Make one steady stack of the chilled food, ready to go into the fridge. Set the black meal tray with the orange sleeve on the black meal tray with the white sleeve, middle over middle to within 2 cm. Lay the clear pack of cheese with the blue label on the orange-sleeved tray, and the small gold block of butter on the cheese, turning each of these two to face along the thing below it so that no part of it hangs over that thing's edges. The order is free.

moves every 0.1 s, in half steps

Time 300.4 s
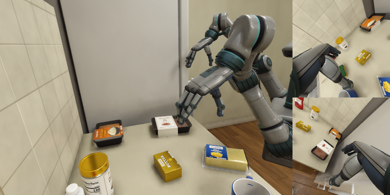C519 R566534460499600500400499491093t515490622i521603619m504605623r487605619l472601598e653544475 L533550350500600500600500509093t515510622i521397619m504395623r487394619l472398598e595545412

hold
R500496500e500496500 L500496500
R500486500e500486500 L500486500e500486500
R500472500e500472500 L500472500e500472500
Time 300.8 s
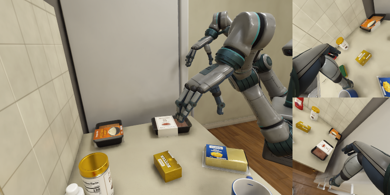C519 R566531460499600500400500491093t515490622i521603619m504605623r487605619l472601598e653542475 L533548350500600500600500509093t515510622i521397619m504395623r487394619l472398598e595544412

R500460500e498462499 L500460500e500462500
R500452500e489462490 L500452500e501456498
R500446500e480468477 L500446500e501454494
R498452499e487466485 L501452498e500456496
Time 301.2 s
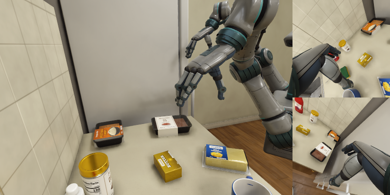C519 R566520460499600500400499491093t515490622i521603619m504605623r487605619l472601598e651535472 L533537350500600500600500509093t515510622i521397619m504395623r487394619l472398598e595534411

R498460499e500460500 L501462498e500460500
R500462500e503458504 L500462500e499460502
R502460501e503458504 L499460502e500460500
R500460500e501460503 L500462500e500460500
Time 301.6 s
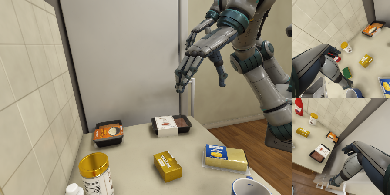C519 R567512460499600500400499491093t515490622i521603619m504605623r487605619l472601598e651526472 L533528350500600500600500509093t515510622i521397619m504395623r487394619l472398598e595525411

R500460500e498460499 L500460500e500460500
R500460500e497462496 L500460500e500460500
R500462500e502458501 L500462500e500460500
R498464499e505458504 L500464500e499462502
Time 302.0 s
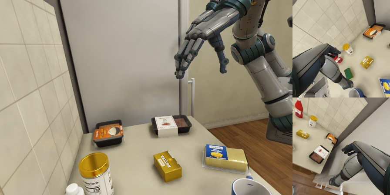C519 R566503460500600500400500491093t515490622i521603619m504605623r487605619l472601598e651517472 L533520350500600500600500509093t515510622i521397619m504395623r487394619l472398598e595516411

R500464500e508454511 L500464500e498462504
R500474500e519452520 L500474500e499464506
R500486500e515470516 L500488500e500480504
Re505492504
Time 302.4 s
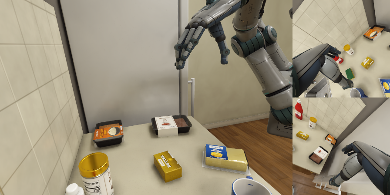C519 R567498460499600500400500491093t515490622i521603619m504605623r487605619l472601598e654508475 L533515350500600500600500509093t515510622i521397619m504395623r487394619l472398598e595509412

hold
hold
hold
hold
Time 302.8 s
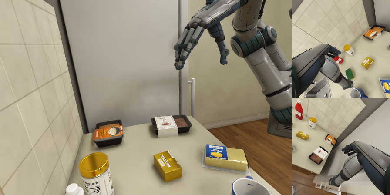C519 R566498460499600500400500491093t515490622i521603619m504605623r487605619l472601598e654508475 L533515350500600500600500509093t515510622i521397619m504395623r487394619l472398598e595510412

L502498501t509495502i500496498m500499500
Lt537474501i501488495m500489497r500496498l500499500
Lt557444487i503475485m500476491r499489495l497496497
Lt547421467i505471478m500468485r496473483l493489492
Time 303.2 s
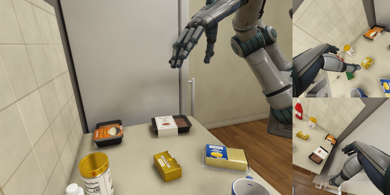C519 R566498460499600500400499491093t515490622i521603619m504605623r487605619l472601598e653508475 L533515350500600500600500509087t554484622i522383613m504383620r487390617l471397598e595510412

Lt508416454m500469480r496473480l490484485
Lt481440464m501485489l492488488
Lt483472482i501498498m501493493r499493492
Lt492491494i500502501m500499499
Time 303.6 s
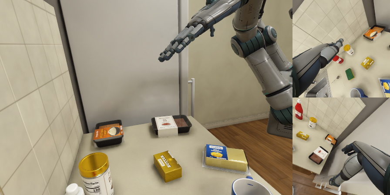C519 R566498460499600500400499491093t515490622i521603619m504605623r487605619l472601598e653508475 L533515350500600500600500509026t561400576i527363596m505354602r483363597l461381583e595510412

Lt498498499i499517511m500508506r500504503l500501501
Lt501502502i498534515m500528515r501518512l502509508
Lt501504504i498536510m500544514r502534514l504524513
Lt503504503i498530503m500540506r502540509l505535511
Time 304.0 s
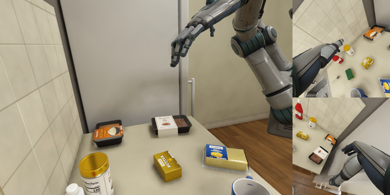C519 R566498460499600500400499491093t515490622i521603619m504605623r487605619l472601598e653508475 L533515350500600500600500509000t561401577i525394611m505382617r484382609l463392592e595510412

Lt504503501i499516499r502528503l504531504
Li499508499m500510498
Lt501502501i500503499m500504499r501507499
hold
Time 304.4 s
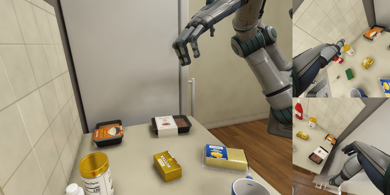C519 R566498460499600500400499491093t515490622i521603619m504605623r487605619l472601598e653508475 L533515350500600500600500509000t565404579i523411610m505406616r486410612l466423596e595510412

L497502501r500503499
L488508501498504499500
L473516500496508500500
L455528501492514498500e490502493
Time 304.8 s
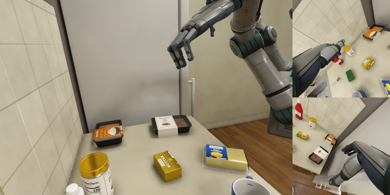C519 R567498460499600500400499491093t515490622i521603619m504605623r487605619l472601598e653508475 L529517350500600497600500504000t564405580i524412609m505407616r486413611l467423596e594510412

L441540503489520499500e489502490
L425550508488524501500e485506490
L413560515488526503500e478508490
L397570524488530506500e477510489
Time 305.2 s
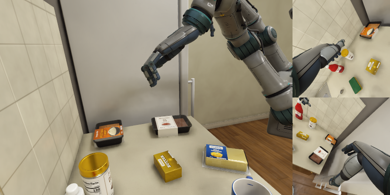C519 R567498460499600500400499491093t515490622i521603619m504605623r487605619l472601598e653508475 L511529352499599489599500485000t564405580i524412609m505407616r486413611l467423596e590511410

L388578534488532510500e472512489
L383584548490532515500e472514489
L378590563493532519500e473516487
L380592578497530521500e471516486
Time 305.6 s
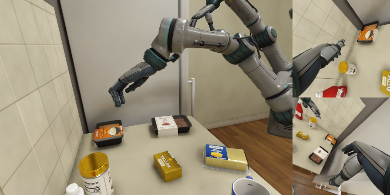C519 R566498460499600500400499491093t515490622i521603619m504605623r487605619l472601598e653508475 L488545361487598484593506464000t564405580i524412609m505407616r486413611l467423596e584514407

L382592592501528525500e469518485
L391584601507522528500e474518485
L400580609510514529500e474520485
L414568614513508528500e477518484
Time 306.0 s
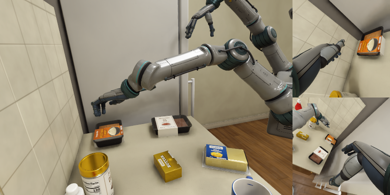C519 R566498460499600500400499491093t515490622i521603619m504605623r487605619l472601598e653508475 L460566387465593493582527450000t564405580i524412609m505407616r486413611l467423596e577519403

L427558614516502526500e477518484
L439548608521496521500e477518482
L453540602523490518500e478516481
L464532593523486513500e482516482
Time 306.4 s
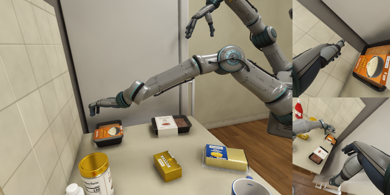C519 R566498460499600500400499491093t515490622i521603619m504605623r487605619l472601598e653508475 L448576408453588503579544457000t564405580i524412609m505407616r486413611l467423596e572523400

L473524583522484509500e484516483
L482520574521482503500e484514483
L492516563519484498500e487514485
L497512552518486495500e488512488
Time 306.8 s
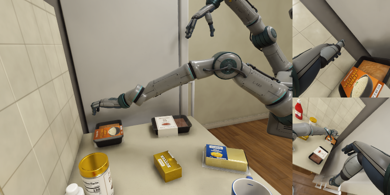C519 R566498460499600500400499491093t515490622i521603619m504605623r487605619l472601598e653508475 L444581426450586511583551476000t564405580i524412609m505407616r486413611l467423596e568527397

L500510542516486494500e489510490
R500500500 L503506535512488493500e492508494
L504506529510490494500e493508497
L505504522508494493500e495506496
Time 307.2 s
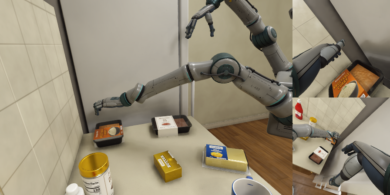C519 R566498460499600500400499491093t515490622i521603619m504605623r487605619l472601598e653508475 L445582433454587515587548488000t564405580i524412609m505407616r486413611l467423596e567529395

L503502512504496495500e497502496
L502500505e499500497
Le501500498
hold
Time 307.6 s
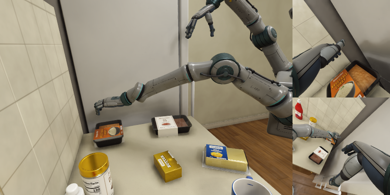C519 R566498460499600500400499491093t515490622i521603619m504605623r487605619l472601598e654508475 L445582434455588515588547490000t564405580i524412609m505407616r486413611l467423596e566529395

hold
L487516505
L471532508
L461544508
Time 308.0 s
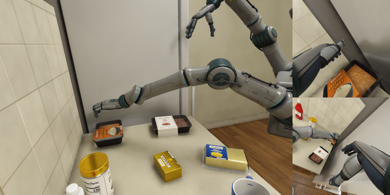C519 R567498460499600500400499491093t515490622i521603619m504605623r487605619l472601598e653508475 L442587436455588515588547490000t564405580i524412609m505407616r486413611l467423596e563534395

L457548510503500499500
L458550509
L462550506
L471552506
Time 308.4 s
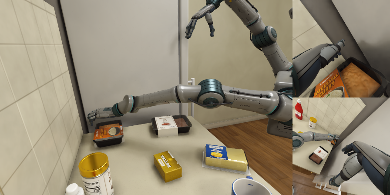C519 R566498460499600500400499491093t515490622i521603619m504605623r487605619l472601598e653508475 L433598438455588516588546490000t564405580i524412609m505407616r486413611l467423596e556552395

L479554503
L488550503
L495542502
L499530502
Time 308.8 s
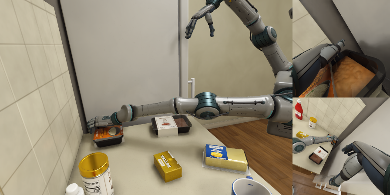C519 R566498460499600500400499491093t515490622i521603619m504605623r487605619l472601598e653508475 L431608438455588516588547490000t564405580i524412609m505407616r486413611l467423596e555566399

L503522504
L509508509499504502500
L518502504499508502500
L528500498500514500500
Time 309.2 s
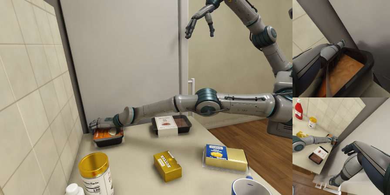C519 R566498460500600500400500491093t515490622i521603619m504605623r487605619l472601598e653508475 L433610439455588517587547487000t564405580i524411609m505407616r486413611l467423596e555562398

L538502496501520498500
L545504495501528498500
L549508499501532498500e497488401
L546506502501530498500i500502500e499522388
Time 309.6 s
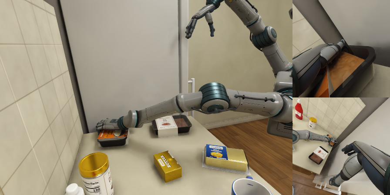C519 R567498460499600500400499491093t515490622i521603619m504605623r487605619l472601598e653508475 L443612439461588527583546469000t564405580i524410609m505407616r486413611l467423596e555553385

L537496498500526500500e501544396
L533492492502524501500e507548412
L540492486502528501500
L546494482500532500500i499502501
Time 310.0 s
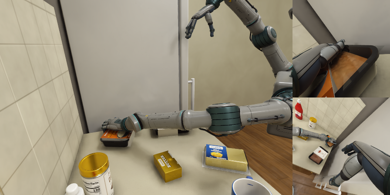C519 R566498460499600500400499491093t515490622i521603619m504605623r487605619l472601598e653508475 L452611439467588534575546453000t564405580i524411610m505407616r486413611l467423596e556563366

L541492480502530501500
L533494483502524501500
L519496489502514501500i500501500
hold
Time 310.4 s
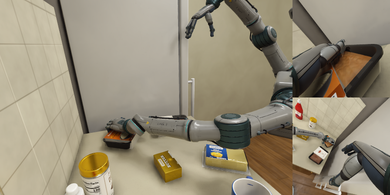C519 R566498460499600500400500491093t515490622i521603619m504605623r487605619l472601598e653508475 L458610436471588538567547443000t564405580i523412610m505407616r486413611l467423596e559569357

Li501501499
Li501500499
L500502500
L503500512
L504500529i500499500
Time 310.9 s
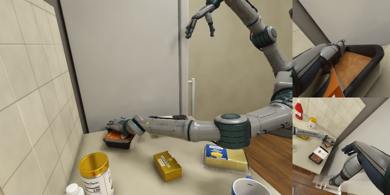C519 R566498460499600500400499491093t515490622i521603619m504605623r487605619l472601598e653508475 L458611437472588539567547443000t564405580i524412609m505407616r486413611l467423596e559569358

L508500535
L512500530
L520498514500506500500
L529498496498512499500
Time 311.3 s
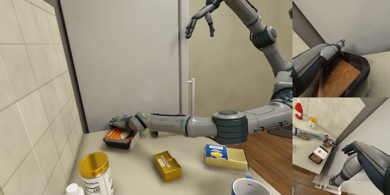C519 R566498460499600500400499491093t515490622i521603619m504605623r487605619l472601598e653508475 L461610443472588539566547442000t564405580i524411610m505407616r486413611l467423596e558568359

L536500480498516495500
L542498474497522492500
L543496467494524490500
L542494465493524488500i500502500
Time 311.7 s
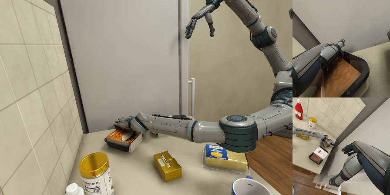C519 R566498460499600500400500491093t515490622i521603619m504605623r487605619l472601598e653508475 L468610439481590540560543432000t564405580i524410609m505407616r486413611l467423596e561569352

L540492464492524485500
L538494463492526485500
L537494460491524487500
L535494459490524488500i500502500
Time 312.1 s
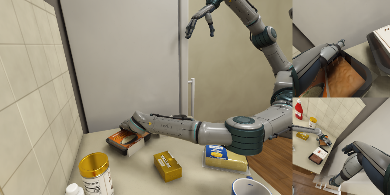C519 R566498460499600500400500491093t515490622i521603619m504605623r487605619l472601598e653508475 L479609429499594535549531418000t564405580i524411610m505407616r486413611l467423596e563568349

L534496457491524491500
L534498457495522493500i499502500
L533498456497522496500
L533500456498522499500
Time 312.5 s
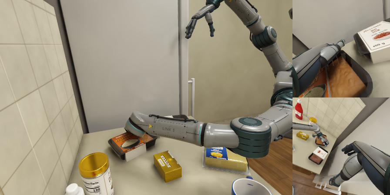C519 R566498460499600500400499491093t515490622i521603619m504605623r487605619l472601598e653508475 L487609420509595529535525410000t564405580i523412610m505407616r486413611l467423596e565568346

L533500456500522500500l501501500
L532500458501522498500
L528500465501518498500
L518498476500512500500i501500500l500502500
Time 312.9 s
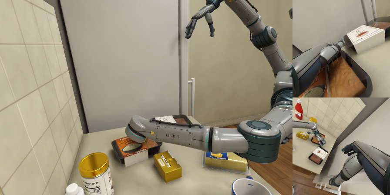C519 R566498460499600500400499491093t515490622i521603619m504605623r487605619l472601598e653508475 L494609411514595528520525405000t564405580i523412610m505407616r486413611l467422596e568568342

L508490493500508500500i501499500
L498480508
L496464509
L499450502
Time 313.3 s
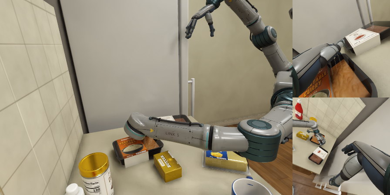C519 R566498460499600500400499491093t515490622i521603619m504605623r487605619l472601598e653508475 L494604411515595527517525405000t564405580i524412610m505407616r486413611l467424596e567567342

L501450498l500499500
L501460498
L500478500
hold
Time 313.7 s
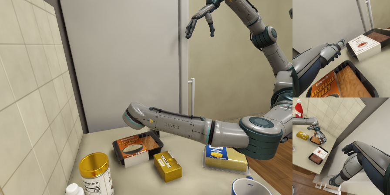C519 R567498460499600500400499491093t515490622i521603619m504605623r487605619l472601598e653508475 L494595410514595527517525405000t564405580i524412610m505407616r486413611l467424596e567566343

hold
hold
hold
Rt514508502i501506498m500502500
Rt543532499i502517491m500514496r499506497l499501499
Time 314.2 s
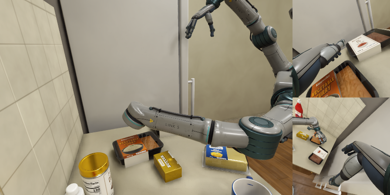C519 R566498460499600500400499491093t518492623i521605619m504606623r487605619l472601598e653508475 L494596410514595527517525405000t564405580i524412610m505407616r486413611l467423596e567566343

Rt557561483i504529481m500527489r498516492l497504497
Rt541582463i504527479m500531484r497525484l493510492
Rt499582454i503516486m501525484r496528477l491516485
Rt480555467m501514489l493511489
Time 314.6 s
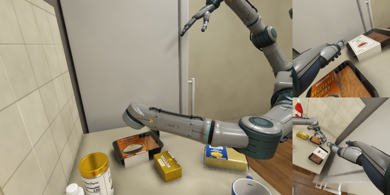C519 R566498460499600500400499491045t577577590i526636597m504639607r484632603l465613590e653508475 L494596410514595527517525405000t564405580i524412610m505407616r486413611l467423596e567566343

Rt484524484i501503497m500509491l496506493
Rt491507496i500503497m500506493r499503496l498502497
R498502499t495503500i500503497l499502497 L498498499
R487518485496502498500i500503497 L494492495499496497500
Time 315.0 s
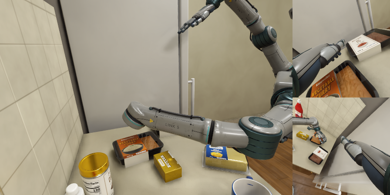C519 R566498460499600500400499491026t558603575i526639593m504649598r482641593l461619583e653508475 L494595410514595527517525405000t564405580i524412610m505407616r486413611l467423596e567566343

R474536472490506497500t497501501 L486484491499490497500
R467546466482510496500t499501500r500500501 L483482489499484497500
R467546466474516494500t501500499 L485482490500482496500
R472542471470518492500r501500500 L486486491498480495500
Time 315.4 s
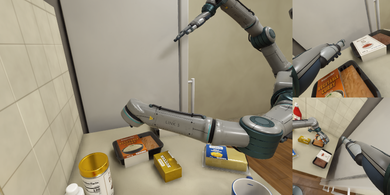C519 R560507452502599487400502499026t556604574i527641591m504649597r482641593l460620581e652509476 L491592408514595528528524407000t564405580i524412610m505407616r486413611l467423596e567565343

R476534477470518494500t500500499 L488488492498478495500
R478530481468518493500t499500500 L490490493500478496500
R482530482469518491500 L490492493500478496500
R481530480469520491500r499500500 L490492493500478496500
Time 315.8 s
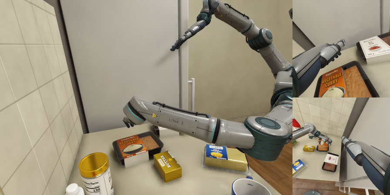C519 R555515447505593464401510511026t555604574i527641591m504649597r483641593l460620581e651510479 L489590407513595530544521413000t564405580i524412610m505407616r486413611l467423596e569565340

R481528480470518494500 L490492493500480496500
R480530481470518494500 L490492493498480495500
R482530482470518492500 L488492492498478495500
R483530481470518492500 L488492492500478496500
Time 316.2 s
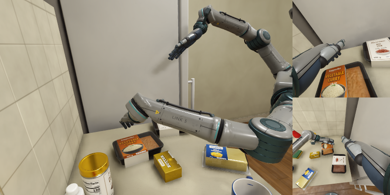C519 R551521442503582443404519521026t555604574i527641591m504649597r482641593l460620581e652511483 L486588405512594531558519421000t564405580i524412610m505407616r486413611l467423596e570565339

R481532480469520491500 L488494492500478496500
R481532480469520491500 L488496492498480495500
R483530481470518494500e500508522 L488496492498480495500
R483530481470518494500 L488496492498478495500
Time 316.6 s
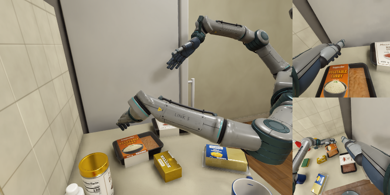C519 R547527437498566425409531529026t555604574i527641591m504649597r482641593l460620581e652512487 L484587403511594532571515431000t564405580i524412610m505407616r486413611l467423596e571566338

R483530481470518492500 L488496492500478496500
R482532478469518491500 L486498491500478496500
R482532478468518493500 L486500491498480495500
R483532481470520492500 L487500494498480495500
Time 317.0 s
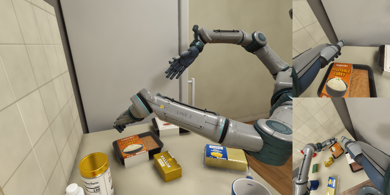C519 R542533431490546412416543532026t555604574i527641591m504649597r482641593l460620581e651514490 L481586401509594533582512444000t564405580i524412610m505407616r486413611l467423596e572566337

R484532479470520492500 L487500494498478495500
R485532477470518492500 L489500490500478496500
R483532476470518492500 L487500489500480496500
R483534476469518491500 L486502491498480495500
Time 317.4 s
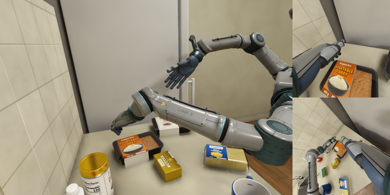C519 R539539427481529406422554532026t555604574i527641591m504649597r482641593l460620581e650515491 L478586400507594534590509456000t564405580i524412610m505407616r486413611l467423596e572566337

R483534476469518491500 L487504494498478495500
R484532479470520492500 L488504492497478496500
R485530477470520494500 L488504492497480496500
R484530474470518494500 L488504492500480496500
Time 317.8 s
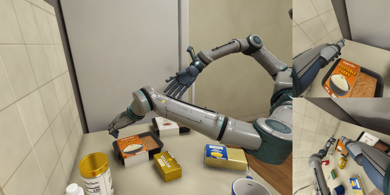C519 R534546421467505406431567528026t555604574i527641591m504649597r482641593l460620581e647518492 L475587398505594534596504473000t564405580i524412610m505407616r486413611l467423596e572565337

R484532474469518491500 L488506492500478496500
R483534476469518491500 L488506492498478495500
R484532474470518492500 L488506492498478495500
R484530474470518492500 L488506492498478495500
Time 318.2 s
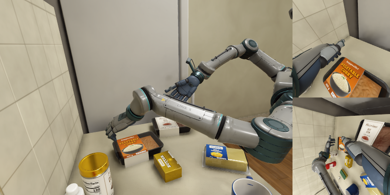C519 R530552416454486412439577520026t555604574i527641591m504649597r482641593l460620581e642523492 L472588396503594534600500490000t564405580i524412610m505407616r486413611l467423596e571565338

R484530474469518491500 L489506495498480495500
R484532474469518491500 L489508495498480495500
R483534472470518492500 L488510492498478495500
R476540466470520492500 L486510491500478496500e492504507
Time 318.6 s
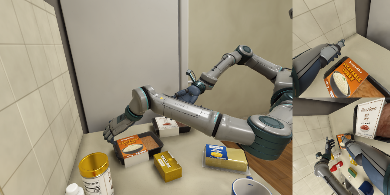C519 R525559410441470425446583509026t555604574i527641591m504649597r482641593l460620581e635531491 L470590395501594534600496506000t564405580i524412610m505407616r486413611l467423596e569564340

R473544460470518492500 L485512490500480496500
R472548457476514495500 L482518487498484495500
R472546462486510497500 L481518489499488497500
R483528476494504499500 L487512494
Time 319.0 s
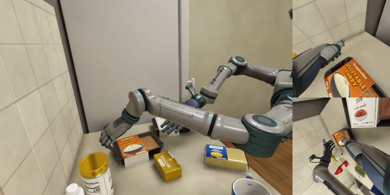C519 R520568403433461437449586500026t555604574i527641591m504649597r482641593l460620581e626545485 L466593392500594534598493518000t564405580i524412610m505407616r486413611l467423596e568564343

hold
hold
hold
R499520502e496506498 L502518501
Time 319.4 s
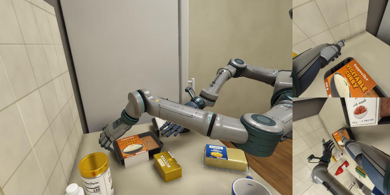C519 R518570401432460439449586499026t555604574i527641591m504649597r482641593l460620581e625547484 L465594392500594534598493520000t564405580i524412610m505407616r486413611l467423596e567564343

R496538503e494522504 L502536501
R497542501e492534507 L500542500
R497538501 L499540502
R495532497 L505532504
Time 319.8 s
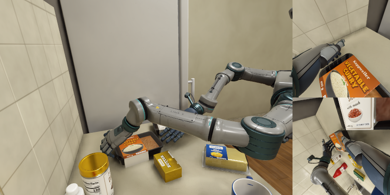C519 R518578401432460439449586499026t555604574i527641591m504649597r482641593l460620581e623553485 L465602392500594534598493519000t564405580i524412610m505407616r486413611l467423596e568566342

R489526495 L512526503
R486514493 L514514503
R484506492 L517506506
R485502495 L514502507
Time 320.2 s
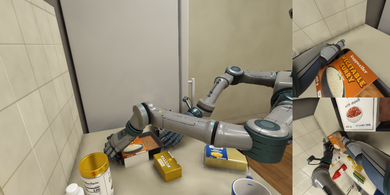C519 R514582400432460438449586499026t555604574i527641591m504650597r482641593l460620581e622557482 L468605393500594534598493519000t564405580i524411610m505407616r486413611l467423596e570567339

R488500497m500500501 L511500505
hold
Ri501500500m501499501 Li500504500l500504500
Rm501501499 Li500506500l500505500
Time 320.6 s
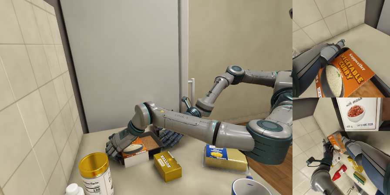C519 R513582400431461438451587500027t555604574i526641591m503650597r482641593l460620581e622556481 L470605393500594534598493519000t564405580i524407609m505407616r486413611l467420596e570567339

Rm502500500 Ll500506500
Ri502499500 L503502504i499507500l500507499
R495498497 L505500504i499507500l501507499
Ri501498501m502500500 Li500508500
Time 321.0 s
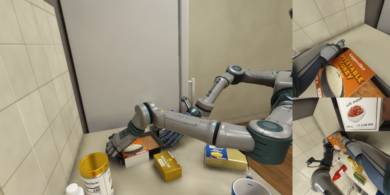C519 R513582400431462439451587500027t555604574i527641590m504651595r482641593l460620581e622556480 L470606393500594534598493519000t564405580i523408609m505407616r486413611l467421596e570567339

R495494497i501498502 L505498504i500508500l501507500
R495490497i501498503 L506494505i500509500
R495482497 L505484507i500509500
R497472496m502498502 L504474506
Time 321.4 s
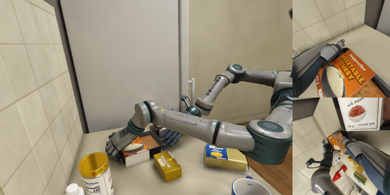C519 R513581400430463439452588500030t555604574i527644587m504654592r482641593l460620581e622554480 L470604393500594534598493519000t564405580i523410610m505407616r486413611l467423596e570567339

R497460496m503496504 L504464506i500509500l501506499
R495452496m503495505 L505458504
R495450496 L505454504
R495450496i502495507m503495506 L505456504i501508499
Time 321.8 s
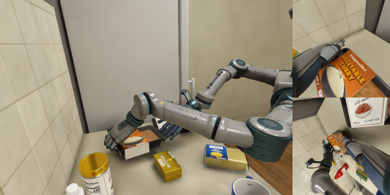C519 R513572400430463439452588501029t555604574i527644587m504653592r482641593l460620581e624547478 L470595393500594534598493519000t564405580i523411610m505407616r486413611l467425596e570565340

R495458496m503494507 L505462507l501504500
R495470496i502494508m503494508e497514507 L505474507
R496480494i501492509m503493508 Li500509499
Ri501492510m503493508 L504494506
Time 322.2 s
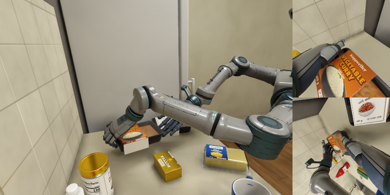C519 R513568400430463439453588501027t555604574i527642590m504651595r482641593l460620581e625543478 L470591393500594534598493520000t564405580i524411610m505407616r486413611l467424596e569564340

Ri501492510m503493508 Ll500504500
Ri501492509m503493508
Ri502494507m503493508
hold
Ri502494506m504494507
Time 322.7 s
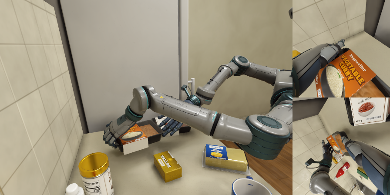C519 R513568400430463439453588501025t555604574i527639594m504648598r482641593l460620581e625543478 L469591393500594534598493520000t564405580i524411610m505407616r486413611l467423596e569564340

R496490498 L509498509
R509488509 L520496523i500510499l501505499
R523486522497500510500m504496505 L534494539500504500500
R542484533497506510500i501496503 L552490558499510502500
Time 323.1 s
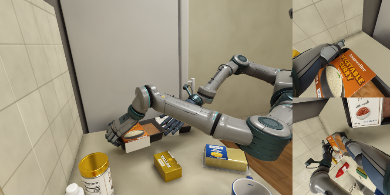C519 R516568403429464440453588502024t555604574i527638595m504647600r482641593l460620581e626541482 L472591396501594534598493518000t564405580i524411610m505407616r486413611l467423596e570564340

R554482540497512510500i501497503m504497503 L564490573499514502500
R560482542497514510500m504495506 L569490578500516500500
R557484543497514510500i501496504m504495505 L569492578500516500500i499510499
R555484542497514510500i501496504m504497503 L567492577500516500500
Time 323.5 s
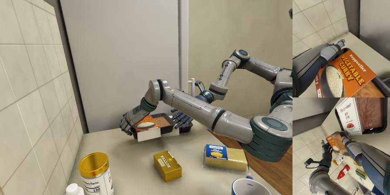C519 R528567411424464447454588506025t555604574i527639594m504648599r482641593l460620581e633535493 L484589410503594533599493509000t564405580i524411609m505407616r486413611l467423596e570565339

R552484543497514510500e530484539 L566492574500516500500
R540484537497508510500i502498503e526490533 L555492560500510500500
R526486528i502498503m504498502 L543494543502506501500i500509500
R510488516499500511500m504498502 L526496524l501505500
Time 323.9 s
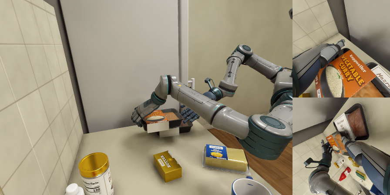C519 R540566421419464454455589510026t555604574i527640592m504649598r482641593l460620581e640530499 L496588424506594533600494500000t564405580i523412610m505407616r486413611l467423596e570564340

Ri501497503m504498502 L513498511
Ri501496504m503498502
Ri501497504m503498502
Ri501496505m503497503
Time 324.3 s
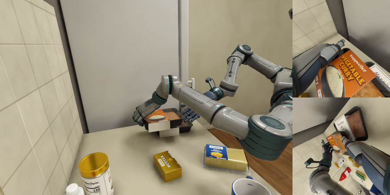C519 R541566422419463454454588510028t555604574i527642590m504651595r482641593l460620581e641529500 L497588424506594533600494499000t564405580i523412610m505407616r486413611l467424596e570564340

Rm503497503 L508498506500500500500
R494492499i502494507m503495505 Li500509499
R497490501500500509500m503494506 L510498507
R507488512500502509500i502494507m503495505 L523496522500502500500l501504500
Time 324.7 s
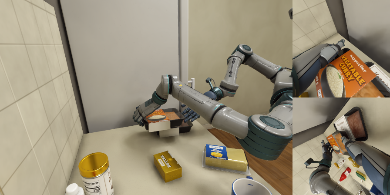C519 R541566422419464454454588511027t555604574i527641591m505650596r482641593l460620581e641529500 L497588425507594533600493499000t564405580i523412610m505407616r486413611l467424596e570564340

R522486524501504507500m503495505 L537494538501506498500
R531488533499506506500i501494506m503494506 L547496550501508498500e490500511
R533490534501506507500 L552502554501510498500e489502513
R530498530501506507500 L545512549502508496500
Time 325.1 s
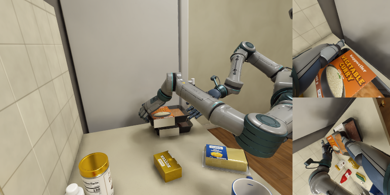C519 R547565427416465458456589513025t555604574i527640592m505649597r482641593l460620581e647525503 L504588432509594533600492495000t564405580i523412610m505407616r486413611l467424596e568564342

R523508527m503496505 L538518541501506498500
R513516520500500509500 L531522528
R505518513m503496505 L522524519
R499514506 L514522511i500509498l500504499
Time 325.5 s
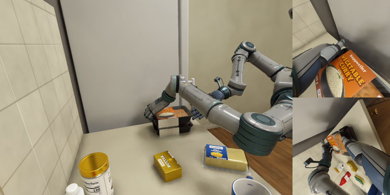C519 R553570433415466460457589515025t555604574i527639593m505649597r482641593l460620581e649526507 L510593440512594533599491491000t564405580i524412610m505407616r486413611l467423596e567564343

R494508504m503495506 L511516505
Li500508499
hold
Ri502496505m503497504
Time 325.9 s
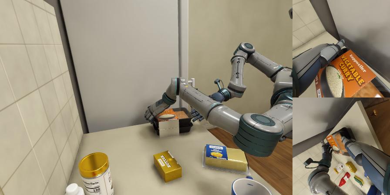C519 R554572433415466460457589515025t555604574i527639593m504649598r482641593l460620581e649528508 L510595440511594533599491491000t564405580i524411609m505407616r486413611l467423596e567564343

L507502503
R491492500m503497504
R491494500i501495506m503497503 L507504503
R491496500m503497504 L507506503
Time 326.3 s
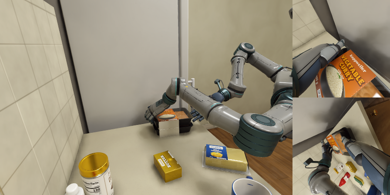C519 R554572433415466460457589515026t555604574i527640592m504650598r482641593l460620581e648528508 L510595440511594533599491491000t564405580i524411609m505407616r486413611l467423596e567564343

R491496500m503498503
Ll501505500
Ri502496505 Li499509500
hold
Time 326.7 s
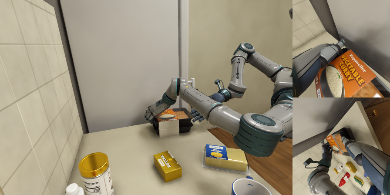C519 R554572433415466460457589515025t555604574i527639593m505649598r482641593l460620581e648528508 L510595440511594533599491491000t564405580i524412609m505407616r486413611l468423596e567564343

Ri502496504m503499501
R495494502i502497504 L505506503501500498500
R497494501 L503506504i499508500
R501494503i502497503m502499500
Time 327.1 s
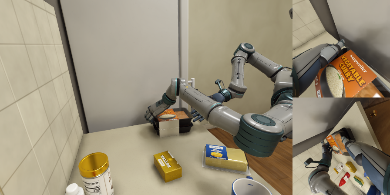C519 R555572433415465460457589515025t555604574i527639594m505649598r482641593l460620581e649528508 L510595440511593534599491491000t564405580i523414610m505407616r486413611l468425596e567564343

R505494503 L499504502l500503501
R513494502i501498502m502499500 L490502502
R521490503 L480498499i500503500l499500500
R523478502m500500499 L479482497i501499500l499497500
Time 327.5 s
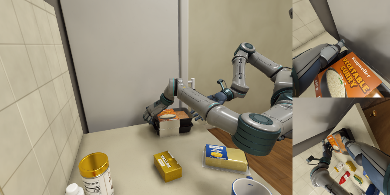C519 R558571434416463460454588515024t555604574i528638596m507648598r482641593l460620581e650528509 L508595440512593534599491491000t564405580i523419610m505407616r486413611l467427596e567564344

R519466502i499501499m498501499 L485464499i501494500l500496500
R512456499i499501498 L493454501i501494500l500497500
R504450500i499502498m498501499e529472494 L496452498i500495500
R500454500i499502498 L498454499
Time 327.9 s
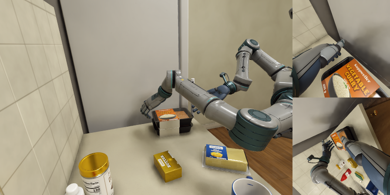C519 R560562434417463459454587515025t555604574i527639594m505649597r482641593l460620581e656523510 L506587440512593534599491491000t564405580i524412610m505407616r486413611l467424596e566562346

R498462499 L500462500
R498476499 L500478500
hold
hold
hold
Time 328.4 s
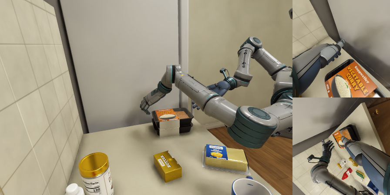C519 R560557434417462459454587515026t555604574i527640593m504650597r482641593l460620581e659521509 L506581440512593534599491491000t564405580i523411610m505407616r486413611l467423596e565560347

hold
hold
Lt507509506i500498503m500499501
Lt511536524i499493508m500496503r500497503l500498501
Lt495566539i499486508m500493505r500489507l502491504
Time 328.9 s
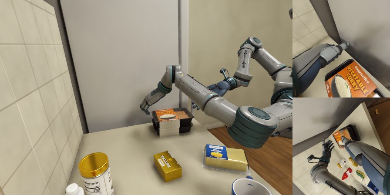C519 R560557434417462459454587515026t555604574i527640593m504650597r482641593l460620581e659521509 L506582440512593534599491491007t574427596i523406616m505404618r486411613l467422597e565560347

Lt458584536i498489506m500494505r501481506l503482504
Lt445569519i499497503m499493504r501488505l504479500
Lt458536504i499500501m499494502r501494502l503486498
Lt483516497i500499500l502496499
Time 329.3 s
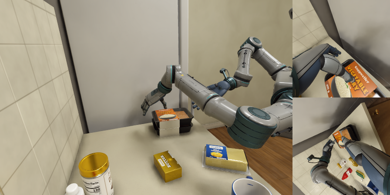C519 R560557434417462459454587515026t555604574i527640593m504650597r482641593l460620581e659521509 L506582440512593534599491491091t521503625i521398620m504395623r487395619l471400599e565560347

Lt492508497i500498499m500499500r500499500l501498499
R503498499 L504498497t495506498
R514486489 L519490478500506500500
R528470478 L536482458501512503500
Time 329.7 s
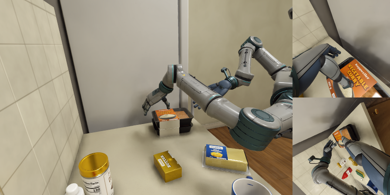C519 R562555432417463460454587514026t555604574i527640593m504650597r482641593l460620581e660520509 L509580437512593533599491488093t515510622i521397619m504395623r487394619l472399598e566561345

R543454465 L545478444500522504500
R552444456 L548480443500532504500
R553440455 L542484449500538504500
R552440456 L536488458498538504500
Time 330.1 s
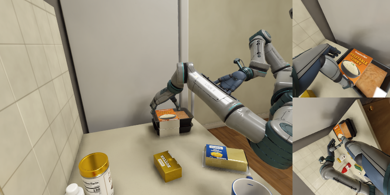C519 R573543423417463460454587515026t555604574i527640593m504650597r482641593l460620581e668512504 L519576425516594530594495465093t515510622i521397619m504395623r487394619l472399598e575566334

R554440457 L533490460498538504500
R553442459 L534492461501538503500
R545452462 L535492459501538503500
R533462469e510494494 L533492458498538504500
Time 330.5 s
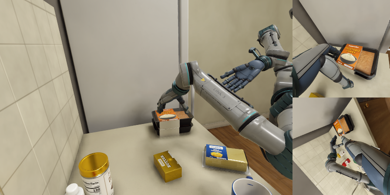C519 R583532415417463460454587515026t555604574i527640593m504650597r482641593l460620581e676506499 L526575417520595525582497443093t515510622i521397619m504395623r487394619l472399598e581570328

R517478484e496502503 L533496458498538504500
L533498460500538504500
L534498461500538504500
L535498459498538504500
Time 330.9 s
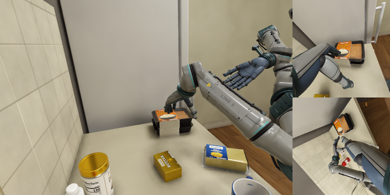C519 R585529413417463460454587515026t555604574i527640593m504650597r482641593l460620581e676507499 L534574407523596517559500419093t515510622i521397619m504395623r487394619l472399598e586574325

L535500459498538504500
L535504459500538504500
L534506461500538504500e521506488
L534508461498538504500
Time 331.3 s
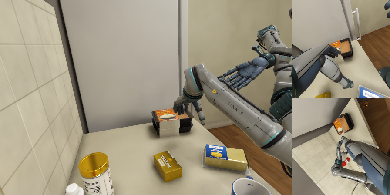C519 R585529413417462459454587515026t555604574i527640593m504650597r482641593l460620581e676507499 L542575397523597510533502406093t515510622i521397619m504395623r487394619l472399598e591576322

L534512461498538504500
L533514460498538504500
L533516460498538504500
L534518463498536504500
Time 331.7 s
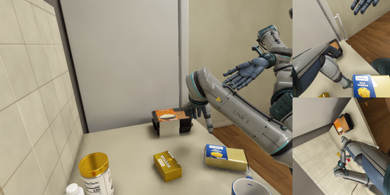C519 R585530413417462459454587515026t555604574i527640593m504650597r482641593l460620581e676506499 L550578388522598503505502400093t515510622i521397619m504395623r487394619l472399598e595578320

L534520463498536504500
L534522461498538504500
L539530457498538504500
L542536454498536504500
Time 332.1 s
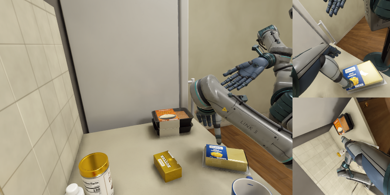C519 R585530413417462459454587515026t555604574i527640593m504650597r482641593l460620581e676506499 L558584379518598498476502403093t515510622i521397619m504395623r487394619l472399598e601581318

L541538453497526501500
L536536458497516501500
L522522473
L509508491
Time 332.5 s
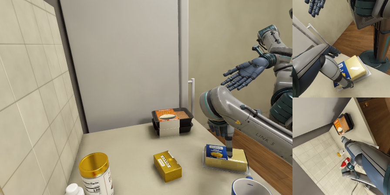C519 R585529413417462459453587515026t555604574i527640593m504650597r482641593l460620581e676507499 L564590371516599495466501406093t515510622i521397619m504395623r487394619l472399598e610583316

hold
hold
L497524501
L499548502
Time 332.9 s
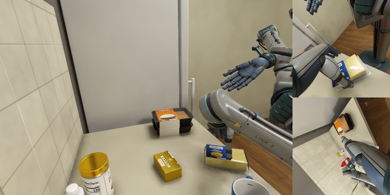C519 R585529413417462460454587515026t555604574i527640593m504650597r482641593l460620581e676506499 L564593372517598495466501406093t515510622i521397619m504395623r487394619l472399598e611584316

L500554500
L500550500t500495500i500504502m500505500r500505500l500503502
L500540500
L500528500i500504502m500505500r500505500
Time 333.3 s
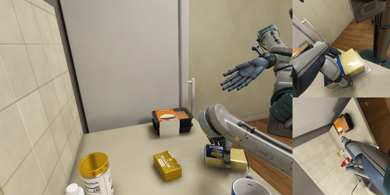C519 R585529413417462460454587515026t555604574i527640593m504650597r482641593l460620581e676506499 L564603372517598495466500406091t515505622i521400620m504400623r487399619l472401600e614590317

L500514500t500497500i500504501m500505500r500505500l500503501
Lt500497500i500505501m500505500r500505500l500503502
Lt500496500m500505500r500505500l500501501
Lt500501500i500497500m500505500r500505500
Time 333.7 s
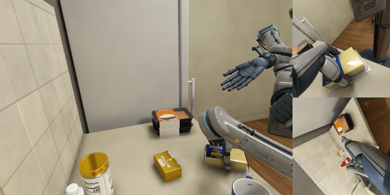C519 R585529413417462460454587515026t555604574i527640593m504650597r482641593l460620581e676506499 L564605372517598495466500406084t515504622i521405621m504405623r487405619l472403601e614591317

Lt500499500i500510502m501500500r500508500l500505502
Lt500489501i499516502m500502500r500501500l500510504
Lt500477501i499519502m500505500r500501500
Lt500470500i499517501m500506500r500502500l501500500
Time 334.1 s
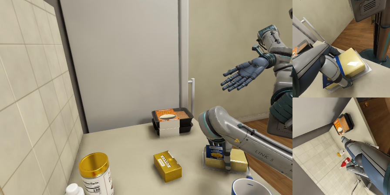C519 R585529413417462460454587515026t555604574i527640593m504650597r482641593l460620581e676506499 L564604372516598495466500406081t516505622i521410622m504408623r487407619l471410604e614591317

Li500516501m500505500r500504500
Lm500503500
Lr500504500
Ll499500500
hold
L500498500
L500494500l500498499
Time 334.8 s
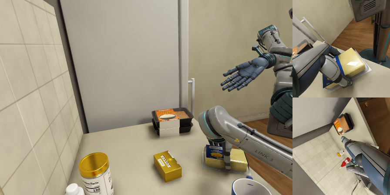C519 R585529413417462460454587515026t555604574i527640593m504650597r482641593l460620581e676506499 L564604372516598494466500406081t515504622i521409622m504408623r487408619l472408603e614590317

L500484500e493500501
L500474500e489492499
L500466500r500505501l500497499
L500456500
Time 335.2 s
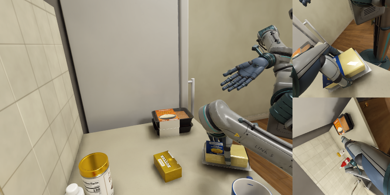C519 R585530413417462459454587515026t555604574i527640593m504650597r482641593l460620581e676507499 L564598372517598495466500406081t515504622i521409622m504408623r487408619l472404602e613589317

L500452500
L500456500m500504500r500503500
L500466500
L500476500
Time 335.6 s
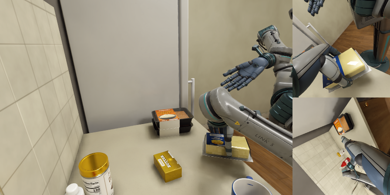C519 R585529413417462460454587515026t555604574i527640593m504650597r482641593l460620581e676507499 L564591372517598495466501406081t515504622i521409622m504408623r487408619l472403601e610583316

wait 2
L502498501
hold
R502500501
hold
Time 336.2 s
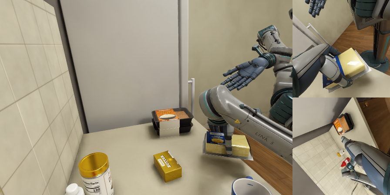C519 R585530413417462460454587515026t555604574i527640593m504650597r482641593l460620581e676507499 L564589372517598495466501406081t515504622i521409622m504408623r487408619l472403601e610582316

L493492510
L483478530500498500500
L470464552500494500500
L461456572500486500500
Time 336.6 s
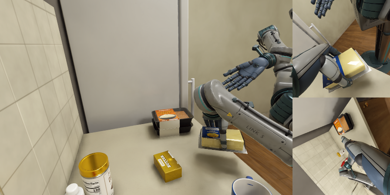C519 R585530413417462460454587515026t555604574i527640593m504650597r482641593l460620581e676507499 L560585378517598495468501405081t515504622i521409622m504408623r487408619l472403601e603580317

L455456583500482500500
L453460584499480502500
L451466587501478503500t502471500i500515501r500504501l500501500
L450476589502478501500
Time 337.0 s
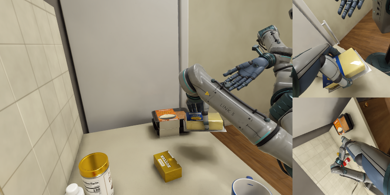C519 R585530413417462460454587515026t555604574i527640593m504650597r482641593l460620581e676507499 L550577396518598497483500401081t515504622i521409622m504408623r487408619l472404601e587574324

L448486593502476501500l500499500
L448492593501476503500r500503500l500496498
L449496591501478503500
L450498589502480501500i500516501l501500500
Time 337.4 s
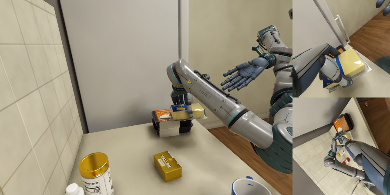C519 R585530413417462460454587515026t555604574i527640593m504650597r482641593l460620581e676507499 L539575417518598500500500400081t516504622i521409622m504407623r487408620l472401600e576566333

L454500580502484501500
L464500565
L477500542501496503500
L490498515
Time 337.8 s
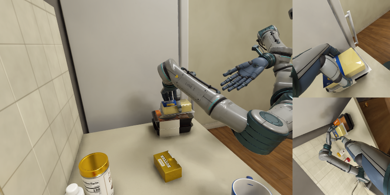C519 R585530414417462460454587515026t555604574i527640593m504650597r482641593l460620581e676507499 L531576431518598501507500400081t516504622i521409622m504407623r487408619l472402601e568561342

hold
hold
L500498500
L496500509
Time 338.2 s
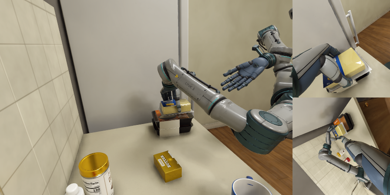C519 R585530413417462459454587515026t555604574i527640593m504650597r482641593l460620581e676507499 L530575431517598502508501400081t516504622i521409622m504407623r487408619l472402601e568561342

L490504522499500502500
L484510528
L487520527501498503500
L491524518
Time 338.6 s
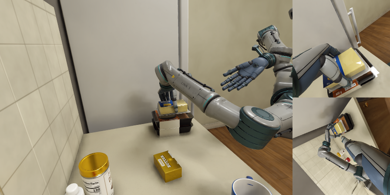C519 R585530414417462460454587515026t555604574i527640593m504650597r482641593l460620581e676507499 L527578437516599502508501400081t516504622i521409622m504407623r487408619l472402601e566560345

L496524509499500502500
L498520504
L499514502
L500508500
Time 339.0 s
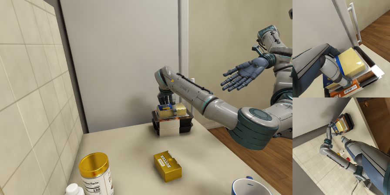C519 R585530413417462460454587515026t555604574i527640593m504650597r482641593l460620581e676507499 L527583438516599501508500400081t516504622i521409622m504407623r487408619l472402601e566561346

hold
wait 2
L500498500
Lt500478500i500512501m499503500l500501500
L500496500t500493501i500504501m500501500r500501500
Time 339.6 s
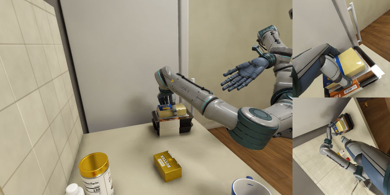C519 R585530413417462460454587515026t555604574i527640593m504650597r482641593l460620581e676507499 L527583438515599501508500400081t516504622i521409622m504407623r487408619l472403601e566561346

Lt500501500i500499500m500499500r500499500l500499499
Lt500503500i500497499m500497500r500497500l500497499
Lt500503500i500496499m500495500r500497500l500495498
Lt500504500i500486495m500489500r500489500
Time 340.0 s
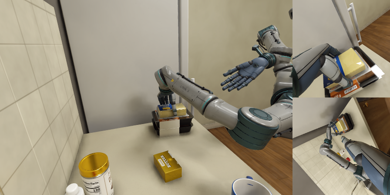C519 R585529413417462460454587515026t555604574i527640593m504650597r482641593l460620581e676507499 L527583438515599501508500400088t516507622i521405622m504404623r487405619l472400599e566561346

Li500490497r500490500l499498499
Li500495498
Lt499500500
Lr500499500
hold
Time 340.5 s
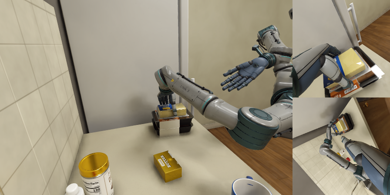C519 R585530413417462460454587515026t555604574i527640593m504650597r482641593l460620581e676507499 L527583438515599501508500400093t515510622i521396618m504395623r487395619l472398598e566561346

hold
L501472498
L499442493500498500500t500499500i500501501r500501500l500501500
L492432470500492500500
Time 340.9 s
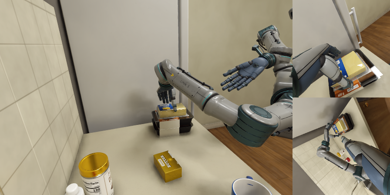C519 R585530413417462460454587515026t555604574i527640593m504650597r482641593l460620581e676507499 L526577437515599502509500400093t515510622i521396619m504395623r487395619l472398598e565559347

L489442446498484499500r500501500l500501501
L484464437497474501500t500495501i500503501m500502500
L486488442497466501500t500498500i500502501r500502500l500501501
L487500449497464501500t500493501i500503501
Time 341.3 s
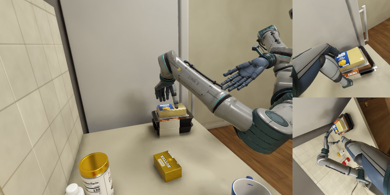C519 R585530413417462459454587515026t555604574i527640593m504650597r482641593l460620581e676507499 L523568424514599504531499405093t515506623i521399620m504397623r487397620l472400599e570560341

L489502455496464503500t500500499i500501500m500502500r500502500l500501501
L490500457495464502500t500496501i500502501m500502501
L491500455495464502500t500501499i500501500m500503500r500502500l500501501
L491500455496464503500t500497500i500503501m500501500r500501500
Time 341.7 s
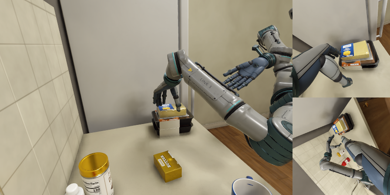C519 R585530413417462459454587515026t555604574i527640593m504650597r482641593l460620581e676507499 L521568414511599504556497417088t515503623i521401620m504400623r487399620l472401600e574564335

L489500455497464501500t500501499i500501500m500502499r500502500l500501501
L489500455497464501500t500496500i500503501m500501500r500501500
L491500455495464502500t500501500i500501500m500499500r500502500l500502501
L489502455495464502500t500501500m500501500r500501500
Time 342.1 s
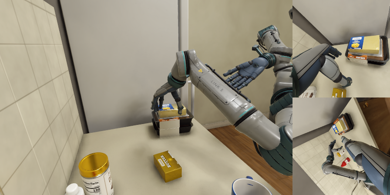C519 R585530413417462459454587515026t555604574i527640593m504650597r482641593l460620581e676507499 L519568405509599505575496434085t515501622i521403621m504400623r487401620l472402601e578568331

L489504455496464503500t500501500m500499500r500502500
L491506455496464503500t500495500i500503501m500501500r500501500
L490510457495464502500t500498499i500501500m500504500r500502500l500501501
L491514460496464500500t500494500i500504501m500503500r500501500
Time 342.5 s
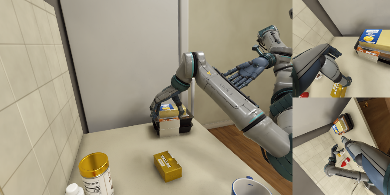C519 R585530413417462459454587515026t555604574i527640593m504650597r482641593l460620581e676507499 L516570394506600504592496460081t515499622i521405622m504403623r487403620l472404601e582571328

L491518460497464501500t500501500i500501500m500503500r500502500l500502501
L491522460496464503500t500501500m500502500r500501500e517506488
L490524462495464502500i500499500
L491524463495464502500i500499500
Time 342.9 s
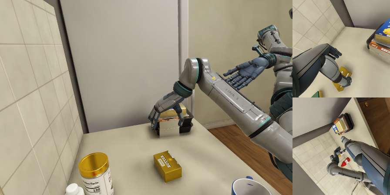C519 R586529413417462459453587515026t555604574i527640593m504650597r482641593l460620581e676507499 L514575385504600503599497487080t515500622i521406622m504405623r487404620l472406602e585573325

L491526463496464503500
L491528464497464501500
L491530464497464501500
L492534461495464502500
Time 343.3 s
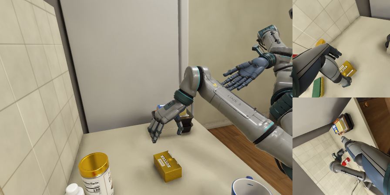C519 R585530413417462459454587515026t555604574i527640593m504650597r482641593l460620581e676507499 L512580378502600503599498512080t515500622i521405622m504405623r487404620l472406602e588575324

L491540458495466502500
L489542455497474501500
L488542456499484502500
L493528472500492500500
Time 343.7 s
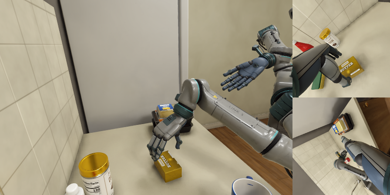C519 R585530413417462459454587515026t555604574i527640593m504650597r482641593l460620581e676507499 L509590367500600501595499532080t515500622i521405622m504405623r487404620l472406602e592577321

hold
hold
hold
hold
hold
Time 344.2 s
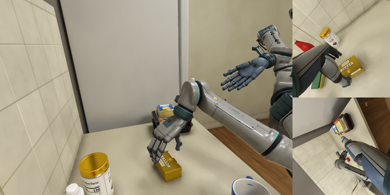C519 R585530413417462460454587515026t555604574i527640593m504650597r482641593l460620581e676507499 L509591367501600501595499533080t515500622i521405622m504405623r487404620l472406602e593578321

L500524500
L499546502
L500554500
L500552500t500495500i500505501m500505500r500504500l500504502
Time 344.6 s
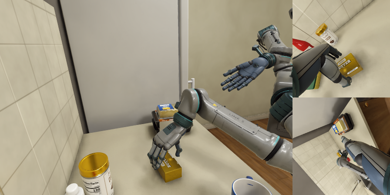C519 R585530413417462460454587515026t555604574i527640593m504650597r482641593l460620581e676507499 L509597367501600501595499533080t515500622i521405622m504405623r487404620l472406602e595579320

L500540500
L500528500i500505501m500505500r500504500l501504502
L502514501t500497500i500505501m500505500r500504500l501504501
Lt500497500i500506500m500505500r500504500l500504501
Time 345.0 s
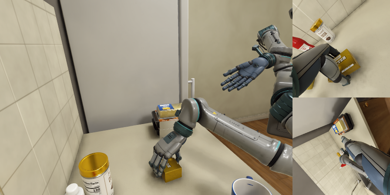C519 R585530413417462460454587515026t555604574i527640593m504650597r482641593l460620581e676507499 L509605368501600501595499533068t515495622i521412623m504411623r488410620l472411604e597580320

L500500500t500497500i500504500m500505500r500504500
Lt500497500i500498500m500505500r500504500l500499500
Lt500497500m500505500r500504500
Lt500501500i500497500m500505500r500504500l500499500
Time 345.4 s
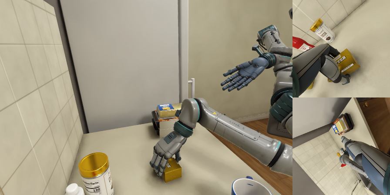C519 R585530413417462460454587515026t555604574i527640593m504650597r482641593l460620581e676507499 L510605367501600501595499533062t515492622i521412623m504417623r488415620l472412605e597580320

Lt500497500i500503500m500501500r500506500l500507502
Lt500490499i500507500m500502499
Lt500483498i500510500m500503499
Lt500483498m500504499l500501500
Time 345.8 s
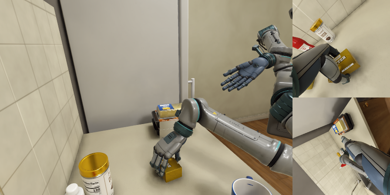C519 R585530413417462460454587515026t555604574i527640593m504650597r482641593l460620581e676507499 L509605367501600501595499532058t516490622i521417623m504418623r487418620l472417606e597580320

Lt499482497i500508500m500507499
Ll501500500
Li500509500l501497499
Lr500503499
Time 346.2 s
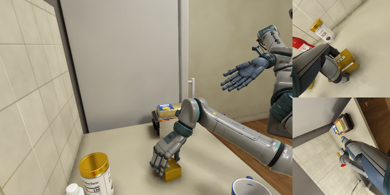C519 R585530413417462460454587515026t555604574i527640593m504650597r482641593l460620581e676507499 L509605367501600501595499533056t516488622i521417623m504418623r487418620l473415605e597580320

Ll500499500
L500498500l499497499
L500492500
L500484500t498485497r501504500l499500500
L500474500
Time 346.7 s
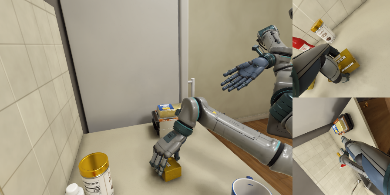C519 R585530413417462460454587515026t555604574i527640593m504650597r482641593l460620581e676507499 L509604367501600501595499532056t516488622i521417623m504418623r487418619l472412605e597580320

L500464500l501500500
L500456500
L500454500
L500456500
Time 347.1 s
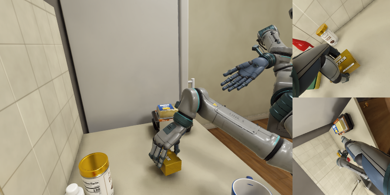C519 R585530413417462460454587515026t555604574i527640593m504650597r482641593l460620581e676507499 L509595367501600501595499533056t515488622i521417623m504418623r488419619l473412605e595579321

L500466500
L500478500
L500488500
hold
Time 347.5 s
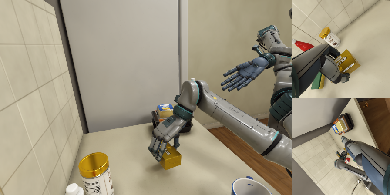C519 R585530413417462460454587515026t555604574i527640593m504650597r482641593l460620581e676507499 L509590367501600501595499533056t515488622i521417623m504418623r488419619l473412605e593577321

hold
hold
L506480516500506500500
L508460533500514500500
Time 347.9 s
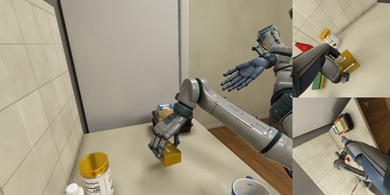C519 R585530413417463459454587515026t555604574i527640593m504650597r482641593l460620581e676507499 L510589369501600501595499531056t515488622i521417623m504418623r488419619l473412605e592577322

L510454538499524502500t500484497r500503500
L509456536500532500500
L508462533500536500500
L508468530500538500500
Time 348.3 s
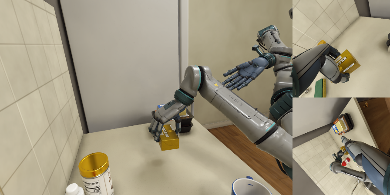C519 R585530413417462460454587515026t555604574i527640593m504650597r482641593l460620581e676507499 L512579377500600500600500506056t515488622i521417623m504418623r488419619l473412605e589575323

L508468529500538500500
L509468531500536500500
L509470531500536500500
L509472531500538500500
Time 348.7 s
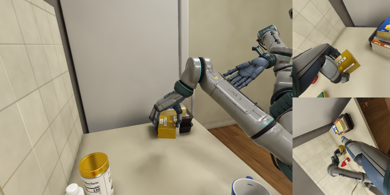C519 R585530413417462460454587515026t555604574i527640593m504650597r482641593l460620581e676507499 L514572384501600500597499477056t515488622i521417623m504418623r488419619l473412605e586574325

L509472531502538501500
L508474533501536498500
L508476533500536500500
L509478536500536500500
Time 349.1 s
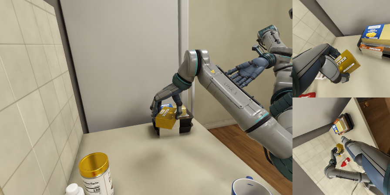C519 R585530413417462460454587515026t555604574i527640593m504650597r482641593l460620581e676507499 L515567391500600499587499451056t515488622i521417623m504418623r488419619l473412605e583572327

L511480537500536500500
L511482537502536501500t501484497r499503500
L510486538502538501500
L510490538500536500500
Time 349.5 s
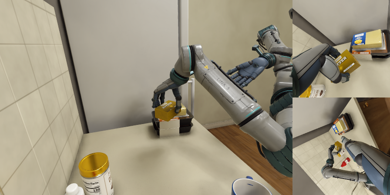C519 R585530413417462460454587515026t555604574i527640593m504650597r482641593l460620581e676507499 L518564400500600500569500428056t516488622i521417623m504418623r487419619l473412605e580569330

L509494540500536500500
L509496540500536500500
L510498538500536500500
L512498539500536500500
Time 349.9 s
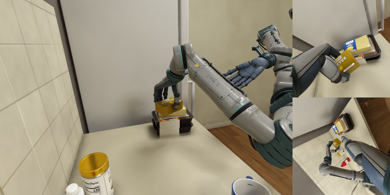C519 R585530413417462460454587515026t555604574i527640593m504650597r482641593l460620581e676507499 L520564408500600499547499412056t516488622i521417623m504418623r487419619l473412605e576565333

L511498545502538501500
L511498550502536501500
L512498553500526500500
L513498551501516498500
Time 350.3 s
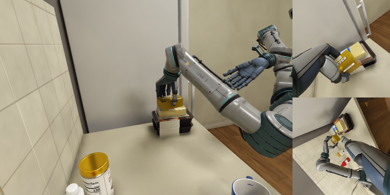C519 R585530413417462460454587515026t555604574i527640593m504650597r482641593l460620581e676507499 L522564419500600499525499403056t516488622i521417623m504418623r487419619l473412605e572561338

L509498531
hold
hold
hold
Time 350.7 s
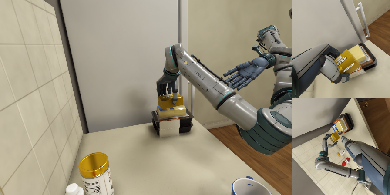C519 R585530413417462459454587515026t555604574i527640593m504650597r482641593l460620581e676507499 L523564422500600500524500403056t516488622i521417623m504418623r487419619l473412605e571560339

L505500518499508502500t499484497i499509500m501507499r501503500l500501500
L509502537497516501500
L510506549497522501500l499499500
L510510552497526501500r500503500l499496499
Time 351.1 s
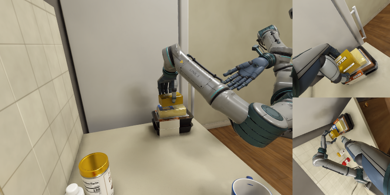C519 R585530414417462460454587515026t555604574i527640593m504650597r482641593l460620581e676507499 L525565430499600498510498401056t516488622i520417623m504418623r488419620l472412605e568557343

L510518543497520501500
L507522532499510502500l500499500
L506524521
L503522512500502500500
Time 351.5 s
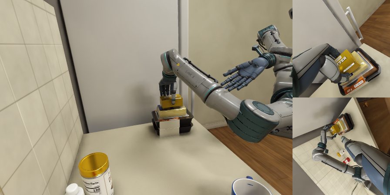C519 R585530413417462460454587515026t555604574i527640593m504650597r482641593l460620581e676507499 L526569436499600497503497400056t515488622i520417623m504418623r488419620l472410604e566556347

L502518505
L501512503
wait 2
L500502500
hold
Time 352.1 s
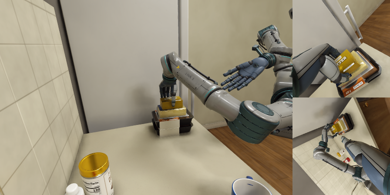C519 R585530413417462460454587515026t555604574i527640593m504650597r482641593l460620581e676507499 L526572437498600497502497400056t515488622i520417623m504418623r488419620l472410604e566557347

L500500500
L500496500
Lt499488498i500507500m500505499r500502500l500501500
Lt500496500i500502500m500502500r500501500l500501500
Lt500501500i500499500m500499500r500499500l500499500
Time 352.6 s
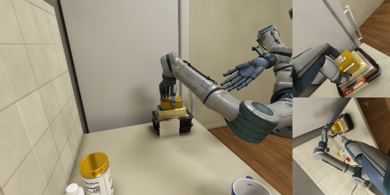C519 R585530413417462460454587515026t555604574i527640593m504650597r482641593l460620581e676507499 L526572437499600497502497400057t515489622i521416623m504418623r488419620l472411604e566557347

Lt500503500i500497500m500497500r500497500l500496499
Lt500504500i500496500m500495500r500495500l500495498
Lt500512499i500488498m500487500r500487500l500492496
Lt500510499i500490498m500489500l500496498
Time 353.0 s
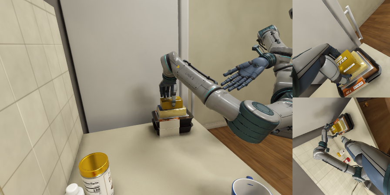C519 R585530413417462460454587515026t555604574i527640593m504650597r482641593l460620581e676507499 L526572437499600497502497400071t515495622i521410622m504411623r487412620l472405602e566557347

Lt500506500i500494499r500492500l500499500
Lt500501500
Li500501500
L501494498
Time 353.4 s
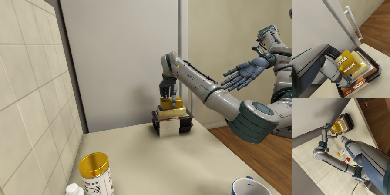C519 R585530413417462460454587515026t555604574i527640593m504650597r482641593l460620581e676507499 L526572437499600497502497400083t515501622i521404621m504404623r487404620l472404602e566557347

L501468498
L505440498
L525422490e497486510
L547418476e506488496
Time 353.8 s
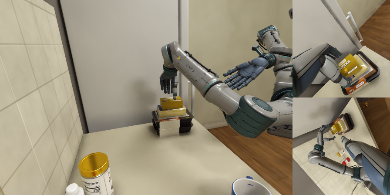C519 R585530413417462460454587515026t555604574i527640593m504650597r482641593l460620581e676507499 L527563437499600497502497400082t515501622i521405621m504404623r487404620l472404602e565554349

L567430463
L579446456
L573460460
L559470471
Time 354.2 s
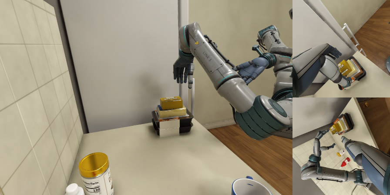C519 R586529413417462459453587515026t555604574i527640593m504650597r482641593l460620581e676507499 L544548427498600497503497400082t515501622i521405621m504404623r487404620l472404602e569553343

L532484484
hold
L500500500
hold
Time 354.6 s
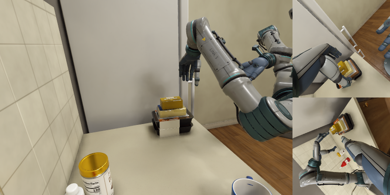C519 R585530413417462460454587515026t555604574i527640593m504650597r482641593l460620581e676507499 L548545425498600497503497400082t515501622i521405621m504404623r487404620l472404602e570553342

hold
hold
hold
hold
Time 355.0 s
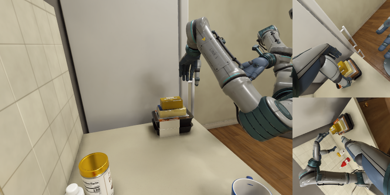C519 R586530413417462460454587515026t555604574i527640593m504650597r482641593l460620581e676507499 L548545425499600497503497400082t515501622i521405621m504404623r487404620l472404602e570553342

hold
hold
hold
hold
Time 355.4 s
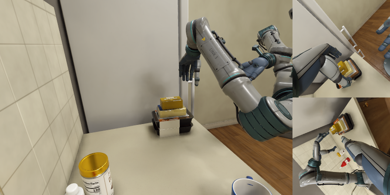C519 R585530413417462460454587515026t555604574i527640593m504650597r482641593l460620581e676507499 L548545425499600497503497400082t515501622i521405621m504404623r487404620l472404602e570553342

done
